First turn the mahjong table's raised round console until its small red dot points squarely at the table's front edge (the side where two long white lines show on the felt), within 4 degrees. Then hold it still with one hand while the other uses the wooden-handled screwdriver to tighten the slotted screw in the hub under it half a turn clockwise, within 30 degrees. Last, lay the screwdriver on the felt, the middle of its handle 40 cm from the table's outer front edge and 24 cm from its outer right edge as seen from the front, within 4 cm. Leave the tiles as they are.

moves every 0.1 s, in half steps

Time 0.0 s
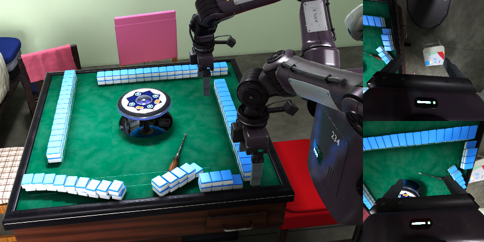C535 R514682569500600500508500400110e588595561 L533667451500600500508500400110e565577380

R503498499500500500460 L503498499500500500460
R496498488501490498460 L503500499500474500460
R485498472504476495460 L503500497500436500460
R476496464506466496500 L502500496500414500500
R475496462506464496460 L502500496500408500460
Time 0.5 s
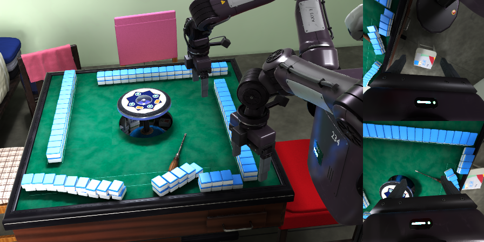C535 R510682564503600503527502404083e583593559 L533667451500600500555500417085e562579379

R478498463505464493460 L503498499500408500460
R478498465505464493466 L503498499499408502465
R476496464504466495500e458496487 L503498499499406502500
R477496462504466495500e460500488 L503498499502406501500
R478498463505464493500e460494477 L503500499502406501500
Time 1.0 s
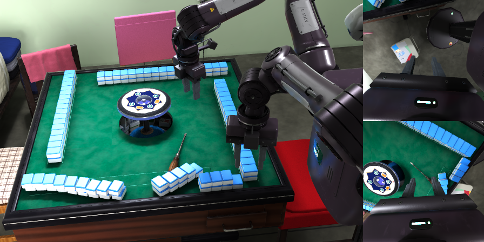C535 R503682554507599510558504419042e572590554 L533667451500600500600500491042e555583377

R477496462507464494500e458498481 L503500497500408500500
R476496464506464496500e459500483 L503498497500408500500
R476498464504464495500 L503498499500406500500
R476496464504466495500e459496472 L503500499500406500500e500500504
R476496464505466493500e460502477 L503500497500408500500
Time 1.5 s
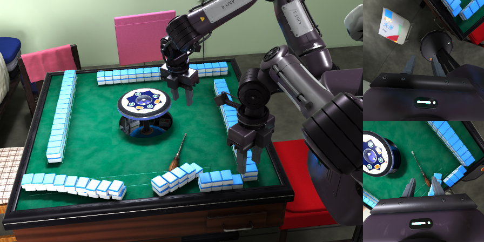C535 R496682544508598518582503444042e562589548 L533667451500600500569500573042e552586377

R478496465505464493500e461500473 L503498497500408500500e503498503
R476496464504464495500e462504476 L503500499500406500500e505496504
R474496463506466496500e464506477 L494498515507432503500
R476498464506466496500e462506476 L480496539522470509500
R483498473504474495500e471506482 L472496553531494513500
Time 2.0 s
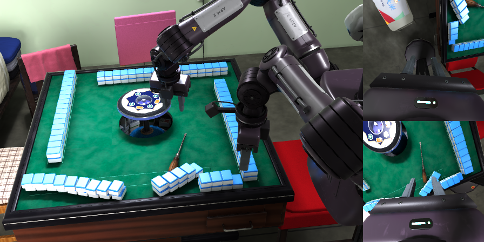C535 R488681535506597525597500474042e552590542 L530667457495599511517490598042e551587375

R493498486501488498500 L470496557533500514500e470534479
R502498496 L469494559533502514500
L470494557533500514500
L481494542523500512500
L493496517
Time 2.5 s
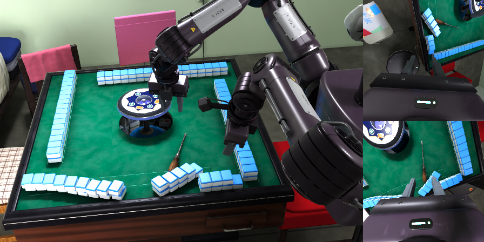C535 R488681534506597525597500477042e551590541 L523666471485592535520468593042e544595371

L500498500504500502500
hold
hold
hold
hold
R503496497 L505498498
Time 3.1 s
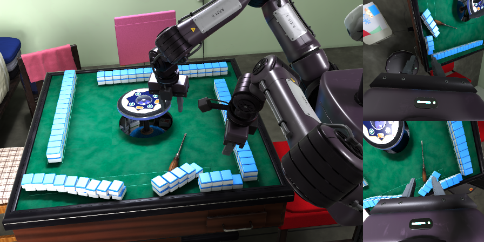C535 R488681534506597525597500477042e551590541 L523666470485592536520467592042e544595371

hold
hold
hold
R503498499
R503502499 L501502498
R503510499e494514498 L503512499e499512502
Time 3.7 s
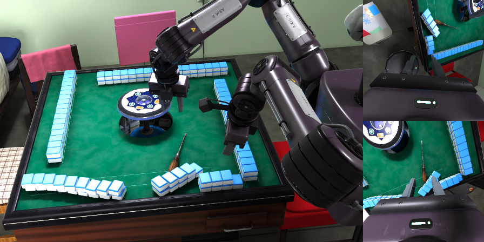C535 R488682534506597525597500477042e551590541 L523666470485592536520467592042e544595370

R503522499e495526496 L503524499e499524502
R503532499e495536496 L503532497e500536500
R503540497e493542497 L503540499e497542501
R503548497e492546499 L503550499e495546502
R503546499e492546499 L503548497e496546500
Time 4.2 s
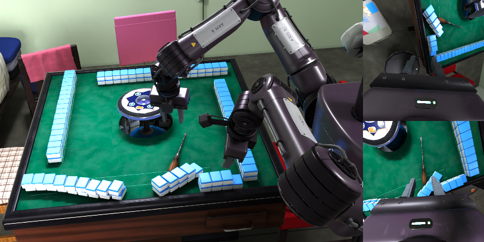C535 R488693534506597525597500477042e551600541 L523678470485592536520467592042e544605371

R503540499e493544497 L503540497e498544499
R503538499e495542496 L503538499e500542500
R503538499e495542496 L503538499e499542502
R503538499e495542496 L501540498e497542501
R501538498e493542497 L501540498e497542501
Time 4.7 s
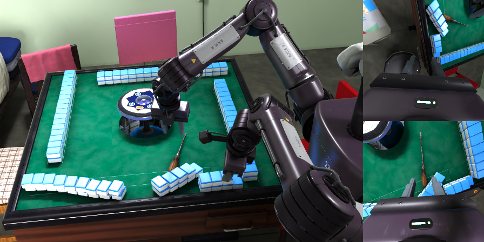C535 R488705534506597525597500477042e551611541 L523690470485592536520467592042e544616371

R501536498e495540496 L503536497e500540500
R503536497e495540496 L503536497e500540500
R503538497e494542498 L503538499e499540502
R503540499e494542498 L503540499e497542501
R502538501e495542496 L501538498e497542501
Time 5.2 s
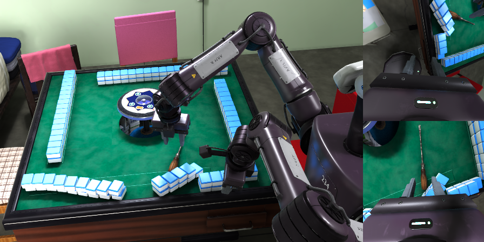C535 R488716534506597525597500477042e551623541 L523701470485592536520467592042e544627371

R503538499e495542496 L501538498e497542501
R503536497e495542496 L503538499e499542502
R503536497e495542496 L503538499e500542500
R501532498e497540497 L503532497e502540501
R501524498e498534495 L503524497e503534499
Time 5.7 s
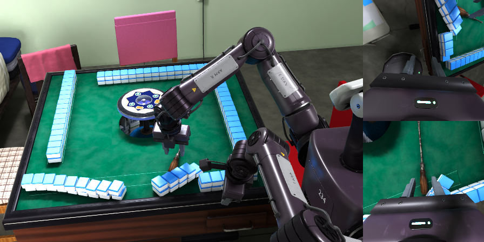C535 R488726534506597525597500477042e551634541 L523711470485592536520467592042e544639371

R503510499e498520495 L503512499e502520501
hold
hold
hold
hold
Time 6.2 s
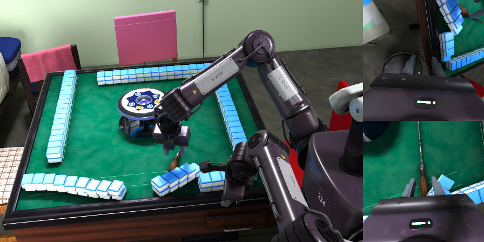C535 R488727534506597525597500477042e551636541 L523712470485592536520467592042e545641370

hold
R501520498
R501542498500502500500
R501550498
R502544496
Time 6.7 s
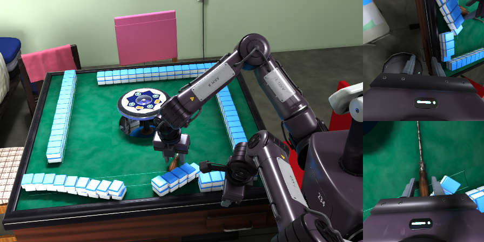C535 R488736534507597525597500476042e548639542 L523712470485592536520467592042e545641370

R502526496
hold
R503498499
hold
R503498499502500501460
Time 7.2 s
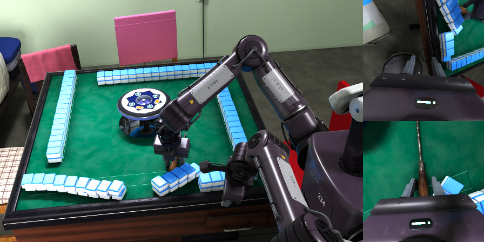C535 R488738534506597525597500476042e547640543 L523712470485592536520467592042e545641370

R503498499502500501460
R503498499500500500460
hold
R501498498
R501498498500500500469
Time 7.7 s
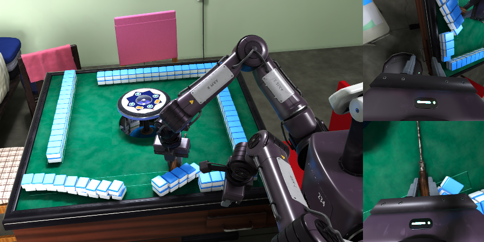C535 R488738534506597525597500476024e547640542 L523712470485592536520467592042e545641370

hold
hold
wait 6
R504458506499500502500 L486496523513500505500
R506420511498498504500 L474492548528500511500
R507424505497490512500 L471490555533500516500
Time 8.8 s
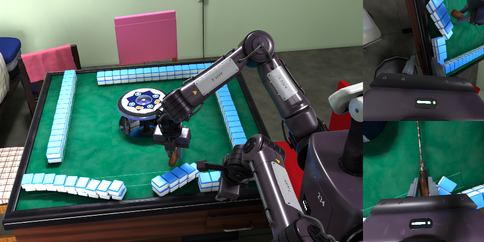C535 R488728535503597524597502477024e552637543 L519711477480585548522456587042e543644370

R506448496494480519500 L469490554533500516500
R505464493491478522500 L469490554533500514500
R503474493490478524500 L469490554533500514500
R504476491492478525500 L469488554533500514500e477534499
R505474489492476525500 L469488554533500516500e477536503
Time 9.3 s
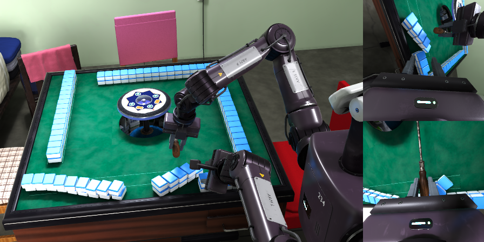C535 R489719533477596514597523498024e569639556 L510708493470564571529435570042e536653369

R505474489491476522500 L470488552533500516500e474542505
R505474489491478522500 L472488553535502514500e474548506
R505474489492478525500 L472488551535500514500
R505474487492478525500 L472488551533500514500
R507472488491478522500e542562539 L472486551533500514500
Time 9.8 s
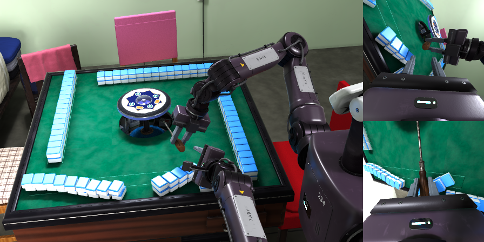C535 R490712531454589499588545515024e584652569 L501705508464535587539421548042e529665372

R507474488492478520500e542552528 L472486547531500513500
R504484491497486514500e525532517 L485492526518500509500
Re507508505 L498496506507500505500
R503498497500500500500
hold
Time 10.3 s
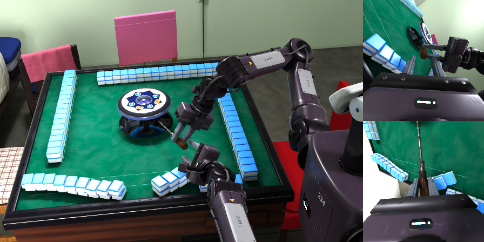C535 R490710529448585492582553521024e590660573 L498704513462522590543418538042e526672375

L501500503
L493504523
L483508543
L481510553
R501498498 L482510549
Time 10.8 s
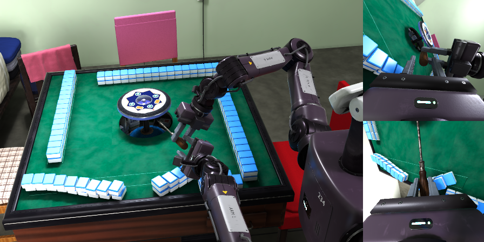C535 R490710529448585492582553521024e590660573 L494707523463523590543418538042e524675384

L490506529
hold
hold
hold
L501498498
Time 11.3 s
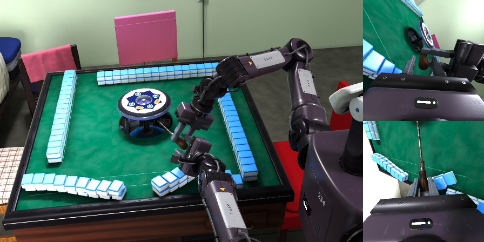C535 R490710529448585492582553521024e590660573 L493707525462522590543418538042e524676388

L500498500
hold
L501496498
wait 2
R503498499
L503498497500500500460
L503498497500500500460
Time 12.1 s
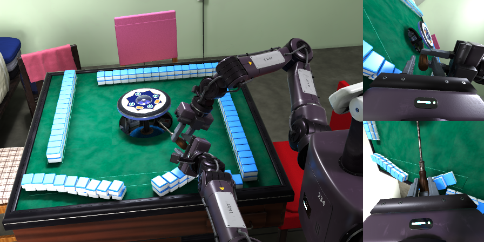C535 R490710529448585492582553521024e590660573 L493707525462522590543418538042e524676388

L503498499500500500460
Le500496504
L503498499500500500471
L503498499
hold
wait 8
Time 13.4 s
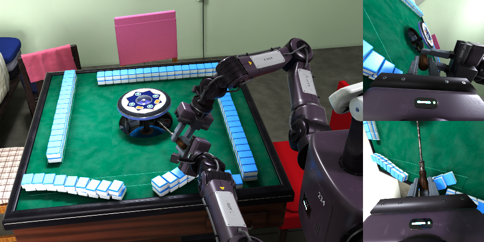C535 R490710529448585492582553521024e590660573 L493707525462523590543418539024e524675388

R503498499499500502527
hold
L503498499
hold
hold
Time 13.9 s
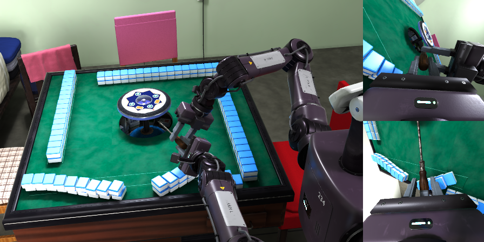C535 R490710529447585492582553521043e590660573 L493707525462523590543418539024e524675388

hold
hold
hold
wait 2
R523466507499500502500e522500498
R539440520500500506500e559486488
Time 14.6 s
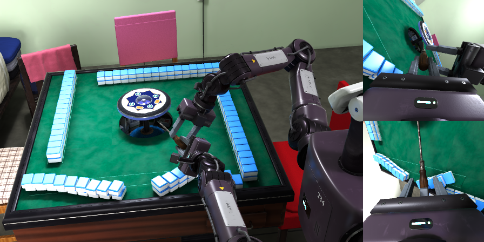C535 R493705531446584491581554521051e592661573 L493707525463523590543418539024e524675388

R529460540497502514500e581496488 L505496498
R509496558494504519500e581518492
R497514570492504525500e584530489
R494520578491504527500e582530484
R494522582492506529500
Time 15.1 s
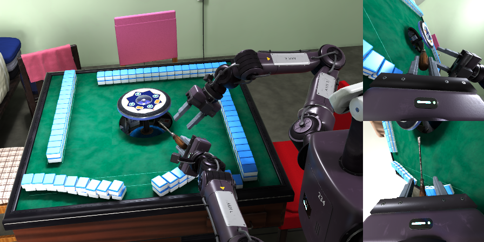C535 R494705549429570488568572514051e616665569 L493707525462523590543418539024e524675388

R495524585492506531500
R495524586491506533500
R494524588491506533500
R495524586492504531500
R497522587492504531500
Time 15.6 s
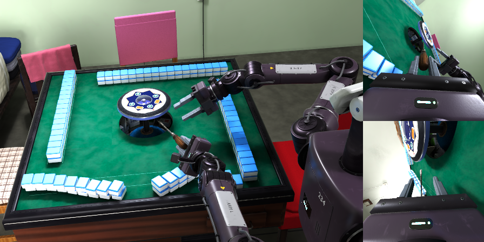C535 R492712574411544487543590504051e628674566 L493707525462523590543418539024e524675388

R497522587492506531500
R497522587491506533500
R490520578492506531500
R475514557492504529500
R459506531494502526500
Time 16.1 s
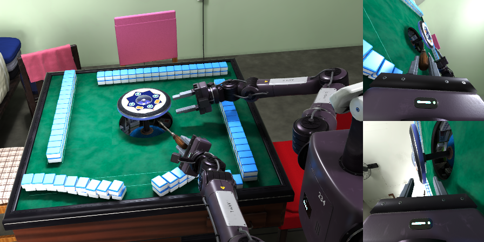C535 R487718594402515488516599495051e625686569 L493707525462523590543418539024e524675388

R449500507497502523500
R454496496498502516500
R476494495499500508500
hold
hold
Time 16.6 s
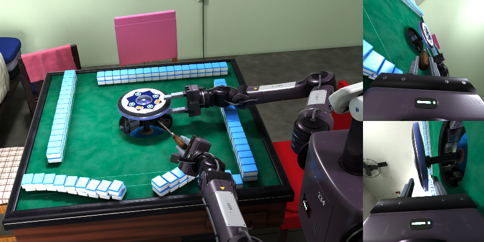C535 R480718594401505488506600494051e617691573 L493707525462523590543418539024e524675388

hold
R501498498500500500460
R501498498500500500460
R503498499500500500460
R503496499500500500460
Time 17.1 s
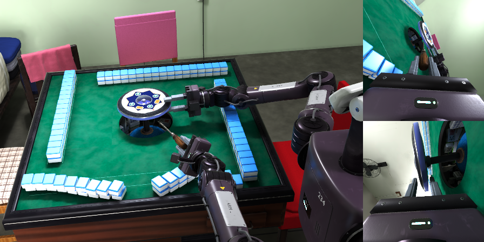C535 R479718594401505488506600494026e617691573 L493707525462523590543418539024e524675388

R503496499500500500468
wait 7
R501492498
R501490498
hold
hold
R498490488499514502500
R497490481499526502500
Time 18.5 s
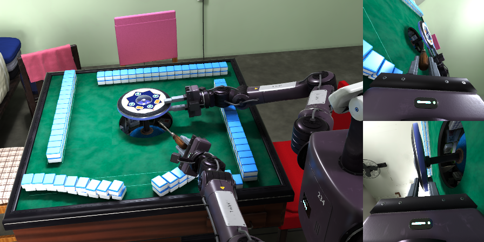C535 R479718594400506493506600494023e618691573 L493707525462523590543418539024e524675388

R493490480499530502500
R493490480499526502500
R491490479499526502500
R491490479499526502500
R489490480498526504500
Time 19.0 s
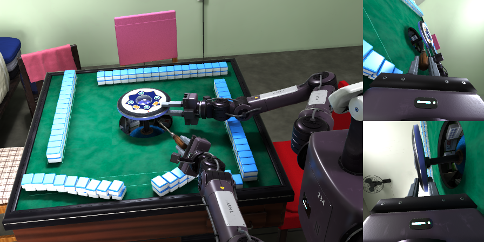C535 R477718589403506522505600493023e618691573 L493707525462523590543418539024e524675388

R489490480498524504500
R493490486498514504500
hold
hold
hold
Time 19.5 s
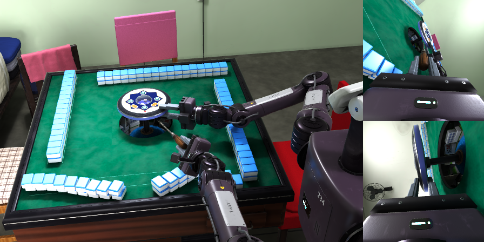C535 R475718587406506534503600492023e614692575 L493707526463523590543418539024e524675388

R502490496 L498506504507496488500
L497514512511492474500
L498518514512492470500
L497516514512492470500
R500490496 L492514518514492471500e496534524
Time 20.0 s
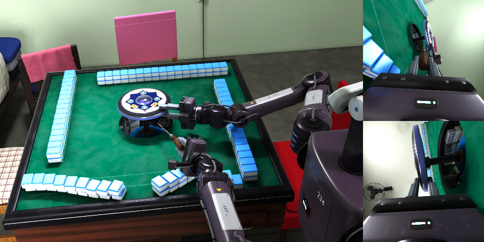C535 R475718587406506534503600492023e614692575 L491711529462524589522408533024e523683391

L492512525516492472500e497534533
L489512532516492472500
L487510538518494473500
L485506541515496480500
L485504541513496488500
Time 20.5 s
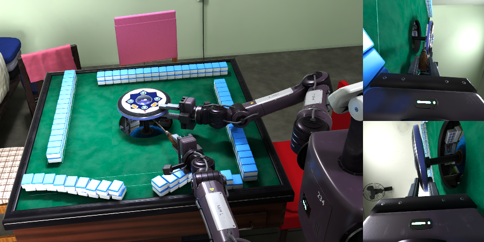C535 R475718587406506534503600492023e614692575 L487715539462520590496402520024e523693400

L483504541512496492500
L486500535509498495500
L494498519
L500496504502500501500
hold
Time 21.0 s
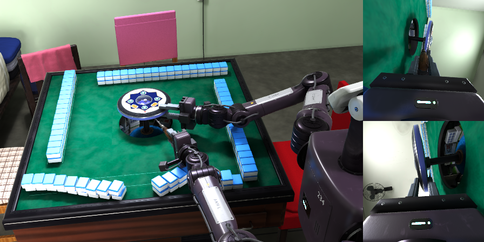C535 R475718587406506534503600492023e614692575 L484716547461516591491401514024e525697409

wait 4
L502496494
hold
hold
hold
L501498503502500501500
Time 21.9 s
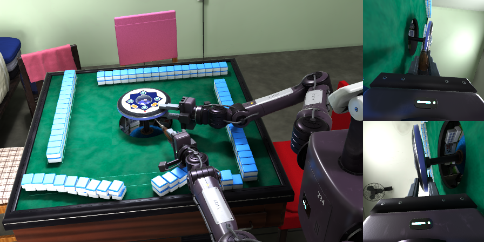C535 R475718587406506534503600492023e614692575 L484716547461516591491401514024e524697408

L499498508504500502500
L498498506504500502500
L501498503504500502500
L500496500
L500494500500500500500
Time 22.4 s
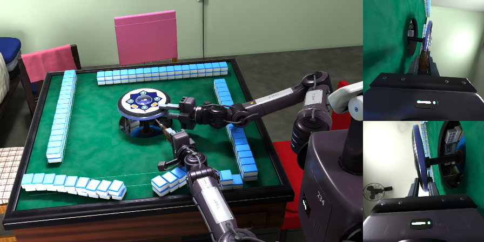C535 R475718587406506534503600492023e614692575 L483717549461514591492401512024e525698410

L500492500
L503494499500500500500
L503496499
L503498499
hold
hold
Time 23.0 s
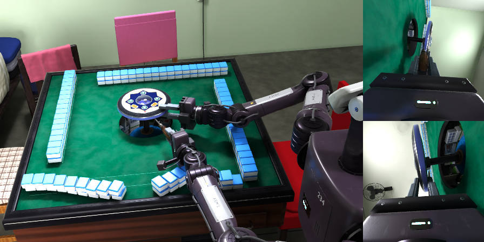C535 R475718587406506534503600492023e614692575 L482716549462515591491401513024e525697411

hold
L503498499493502521500
L502498501483506541500e502468512
L502496501480508548500
L502496501480508548500
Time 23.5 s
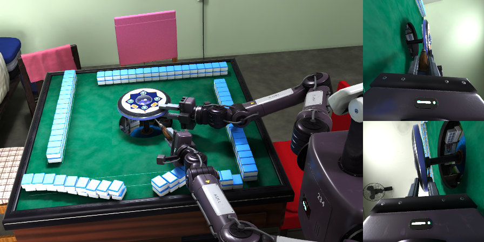C535 R475718587406506534503600492023e614693575 L483716549461515591520405524024e525692412

L502496501480508548500
L502496501480508548500e507462520
L504494502480506548500
R502490496499498502500 L504494502480506548500
L501494503480508548500e507488516
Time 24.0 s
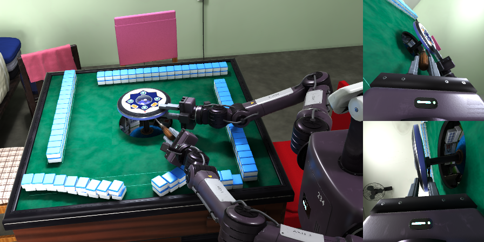C535 R475718587406506534504600492023e614692575 L483716549461515591561430537024e526682415

L500494500480508548500e503502510
L502496501482508549500e501510507
L502496501482508549500e502508512
L502496501483508547500e504500512
L502494501481508546500e503502510
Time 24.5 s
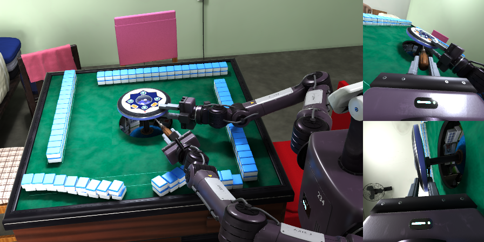C535 R475718587406506534504600492023e614692575 L483716549461515591586471541024e527681415

L502496501480508548500e501508507
L502498501482508549500e501512507
L502498501482508549500e501512507
L504496502482508549500e501510507
L504496502480508548500e503502508
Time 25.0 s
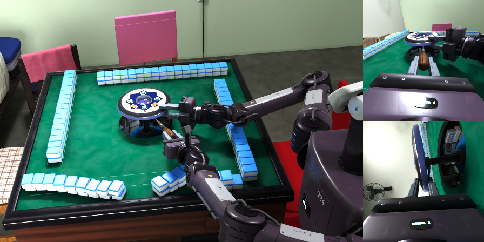C535 R475718587406506534504600492023e614692575 L483716549461515591591520536024e526682415

L502496501481508546500e504500512
L502498501481508546500e503506510
L502498501482508544500e501510507
L502498501490506529500
hold
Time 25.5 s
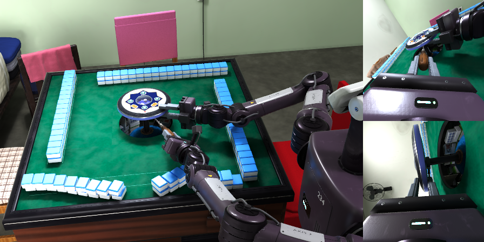C535 R475718587406506534504600492023e614692575 L483716549461515591580554526024e527681415

L504496502
hold
L504496502498502506500
L504496502491504522500e501510507
L504498502486508540500
L502500501483510547500e504500510
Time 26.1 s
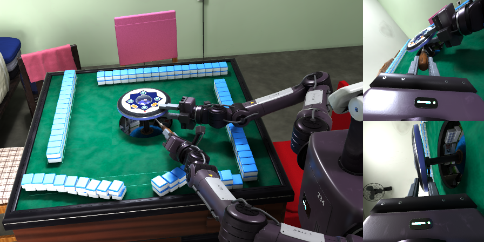C535 R475718587406506534504600492023e614692575 L483716550461515591571567520024e527681416

L502498501479508550500e502506505
L504498502479508550500e502508505
L503498499479508550500e503500508
L502498501479508550500e505496513
L502498501479508550500e505496513
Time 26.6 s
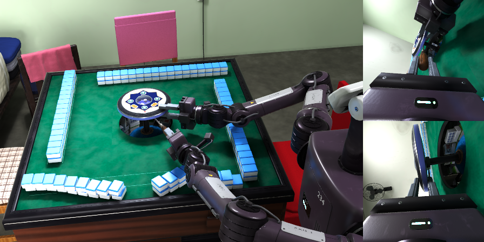C535 R475718587406506534504600492023e614692575 L483716550461515591533594499024e527679416

L502498501479508550500e504502512
L503496499481508546500e501504507
L503496499489506528500
L504496495496502509500
L510496487
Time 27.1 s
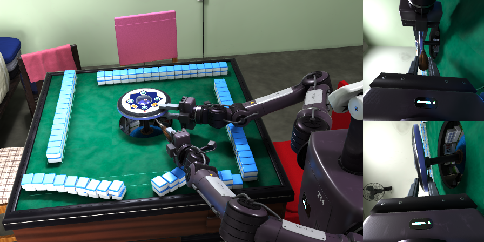C535 R475718587406506534504600492023e614692575 L483716549461515591502599485024e527678416

L513494479
L507494483
hold
hold
hold
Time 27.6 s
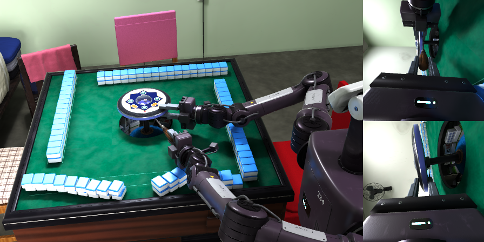C535 R475718587406507534504600492023e614692575 L484716547461515591502599485024e527677414

R501490498500498504527 L512494470502498486500
L522490446503498471500
L522486442506496466500
L523488449507496466500
L521488455507494466500
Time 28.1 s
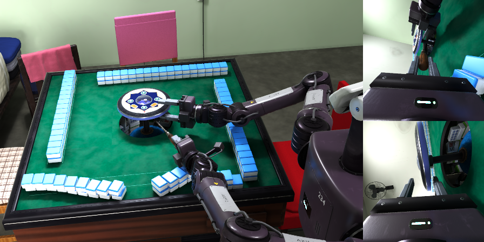C535 R475716586406504533502600492050e614692575 L489714534463521591529595490024e524675401

L518486462509492467500
R503504499 L514484471511492468500e498502467
R508502497499500497500 L510482476513492469500
R533502488496500490500e533504488 L508480480513492469500
R556498473495500481500 L509480482513492469500
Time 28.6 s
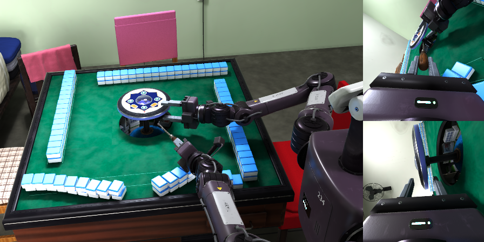C535 R479717585406510533507599490050e617692573 L492710527463523590558581503024e524676391

R557490456495492476500 L509478484514492471500
R544484440496486472500 L508482486513492473500
R529480430499482471500 L504490491508494482500
R520478426500478474500
R518476425500476474500e493492506 L501496498
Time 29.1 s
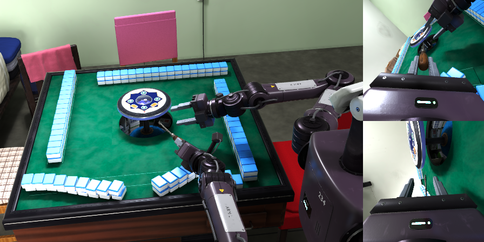C535 R489713567408534518533594492050e628688568 L493707525462523590571570512024e523679387

R519474423500478474500
R519474423500478474500
R519476421501476472500
R519474421501476472500
R519474423500478474500
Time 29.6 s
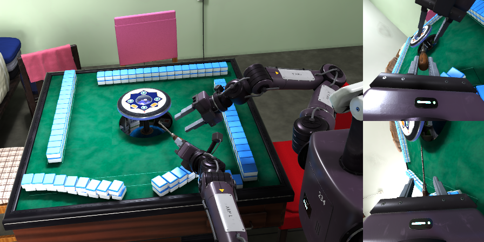C535 R494706547418557499557582502050e621684572 L493707525462523590570570512024e523679387

R519472423500478474500e422498533
R518476425500478474500
R501494435500482478500
R482512449500486485500e420492515
R470528468e448488505
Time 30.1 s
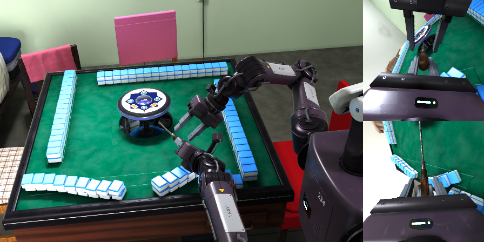C535 R494705531431571488570570512050e599683578 L493707525462523590570570512024e523679387

R468534483
R482520492
R494504498
hold
R502498496500500500500
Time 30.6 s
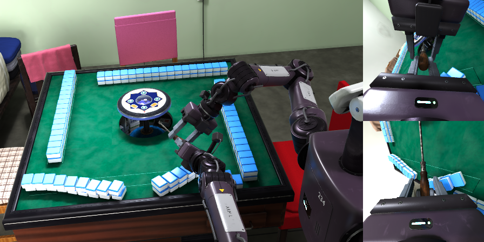C535 R490709529431571487570570512050e595682579 L493707525462523590570570512024e523679387

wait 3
R503498499
hold
R503500499
hold
hold
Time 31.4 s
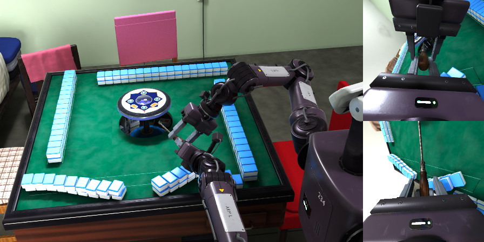C535 R490710529431571487570570512050e595682578 L493707525462523590570570512024e523679387

hold
R503496499500500500460
R503496499500500500460
R501498498500500500460
hold
R503498499500500500462
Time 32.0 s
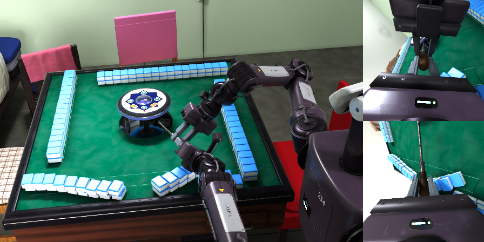C535 R490710529431572487571570512024e595682579 L493707525462523590570570512024e523679387

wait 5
L503500499500500500526
hold
hold
hold
R502496496
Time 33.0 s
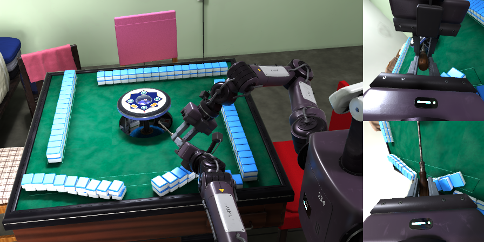C535 R490710529431571487570570512024e595682579 L493707525462523590570570512032e523679387

hold
L501496498
hold
hold
hold
R518484509505498493500 L519488458
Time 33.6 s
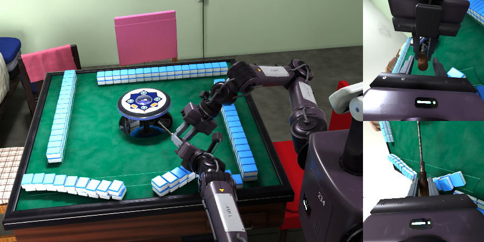C535 R490710529431571487570570512024e595682579 L493707525462523590570570512050e523679387

R539472520511498485500e485494500 L535478419
R568488528515500478500e523472497 L541474405
R587516540520498473500e564448485 L539478415
R576524557520498473500e566436475 L526486448
R549524570518498473500e543434474
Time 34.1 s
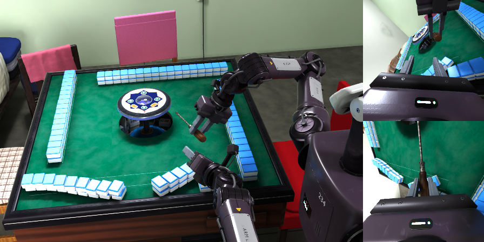C535 R507710540447585497582552522024e605672575 L502702505462522590570570512050e528675367

R525526582515498474500e525428471 L500500500
R509526588515498478500e515416463
R507524589515498480500e502410458 L503498497
R507522589515500480500e482426465
R506524591517500481500e465452479
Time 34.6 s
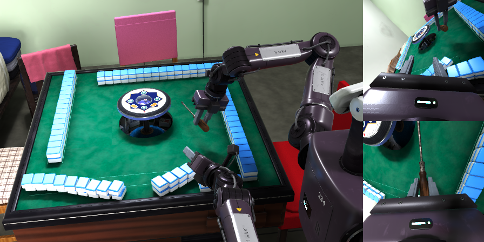C535 R510717564468594509591529529024e607651566 L502702505462523590570570512050e528675366

R503526592517498481500
R505524593515498480500
R506524591515500480500
R505526587514500482500
R505532578513498484500
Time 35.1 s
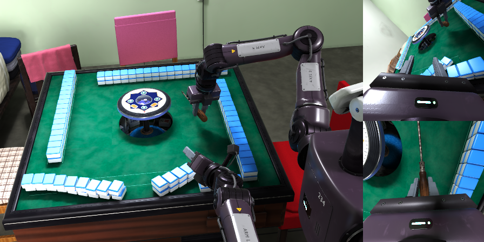C535 R511725590486597521594506533024e594645564 L502702505462523590570570512050e528675367

R504544549509498489500
R503552519
R501544503
R501530498
R503516497
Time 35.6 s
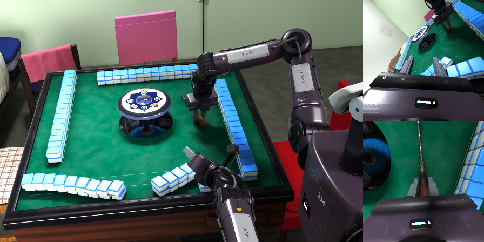C535 R511737597491596525594500534024e588649567 L502702505462523590570570512050e528675366

R503504497 L501498498
hold
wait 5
L501500498
hold
hold
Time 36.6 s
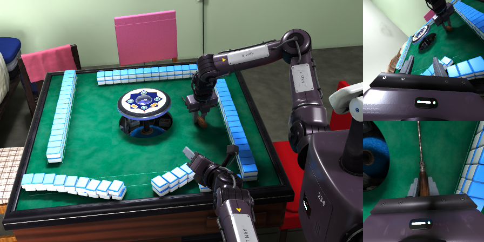C535 R511738597491596525594500534024e588649567 L501702505462523590570570512050e528676366

L503498499
R503498499502500501527
hold
R501496498500500500500
hold
hold
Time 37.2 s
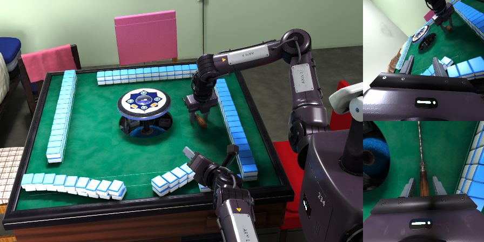C535 R511738597491596525594500534051e588649567 L501702505462523590570570512050e528675367

hold
hold
hold
R507462488502500501500
R511424479506500502500
R511408474515500506500
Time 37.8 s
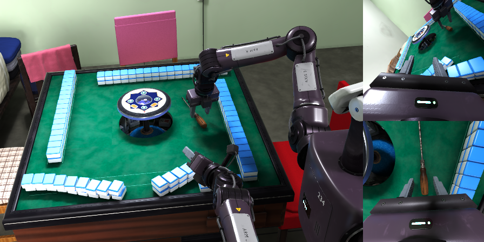C535 R512727594489595529594500534051e591646565 L501702505462523590570570512050e528675367

R511412474523500507500
R511416474527500509500
R509424478527500509500
R508452486517500507500
R504482495
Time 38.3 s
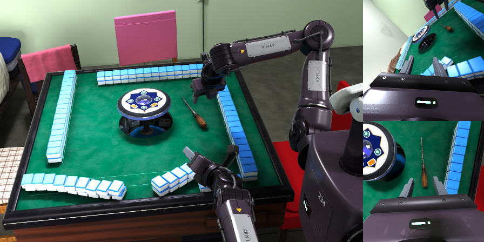C535 R514709589483586547594500534051e599638557 L502702505462523590570570512050e528676367

Re493492495
hold
hold
hold
hold
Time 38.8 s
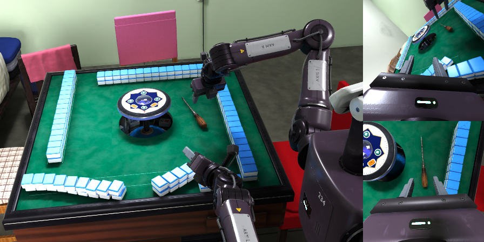C535 R514710589483587547594500534051e599637557 L501702505462523590570570512050e528675367

hold
hold
hold
hold
hold
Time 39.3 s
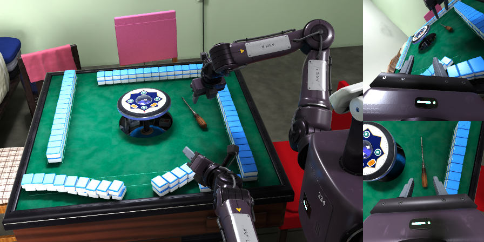C535 R514710589483587547594500534051e599637557 L501702505462523590570570512050e528675367

done
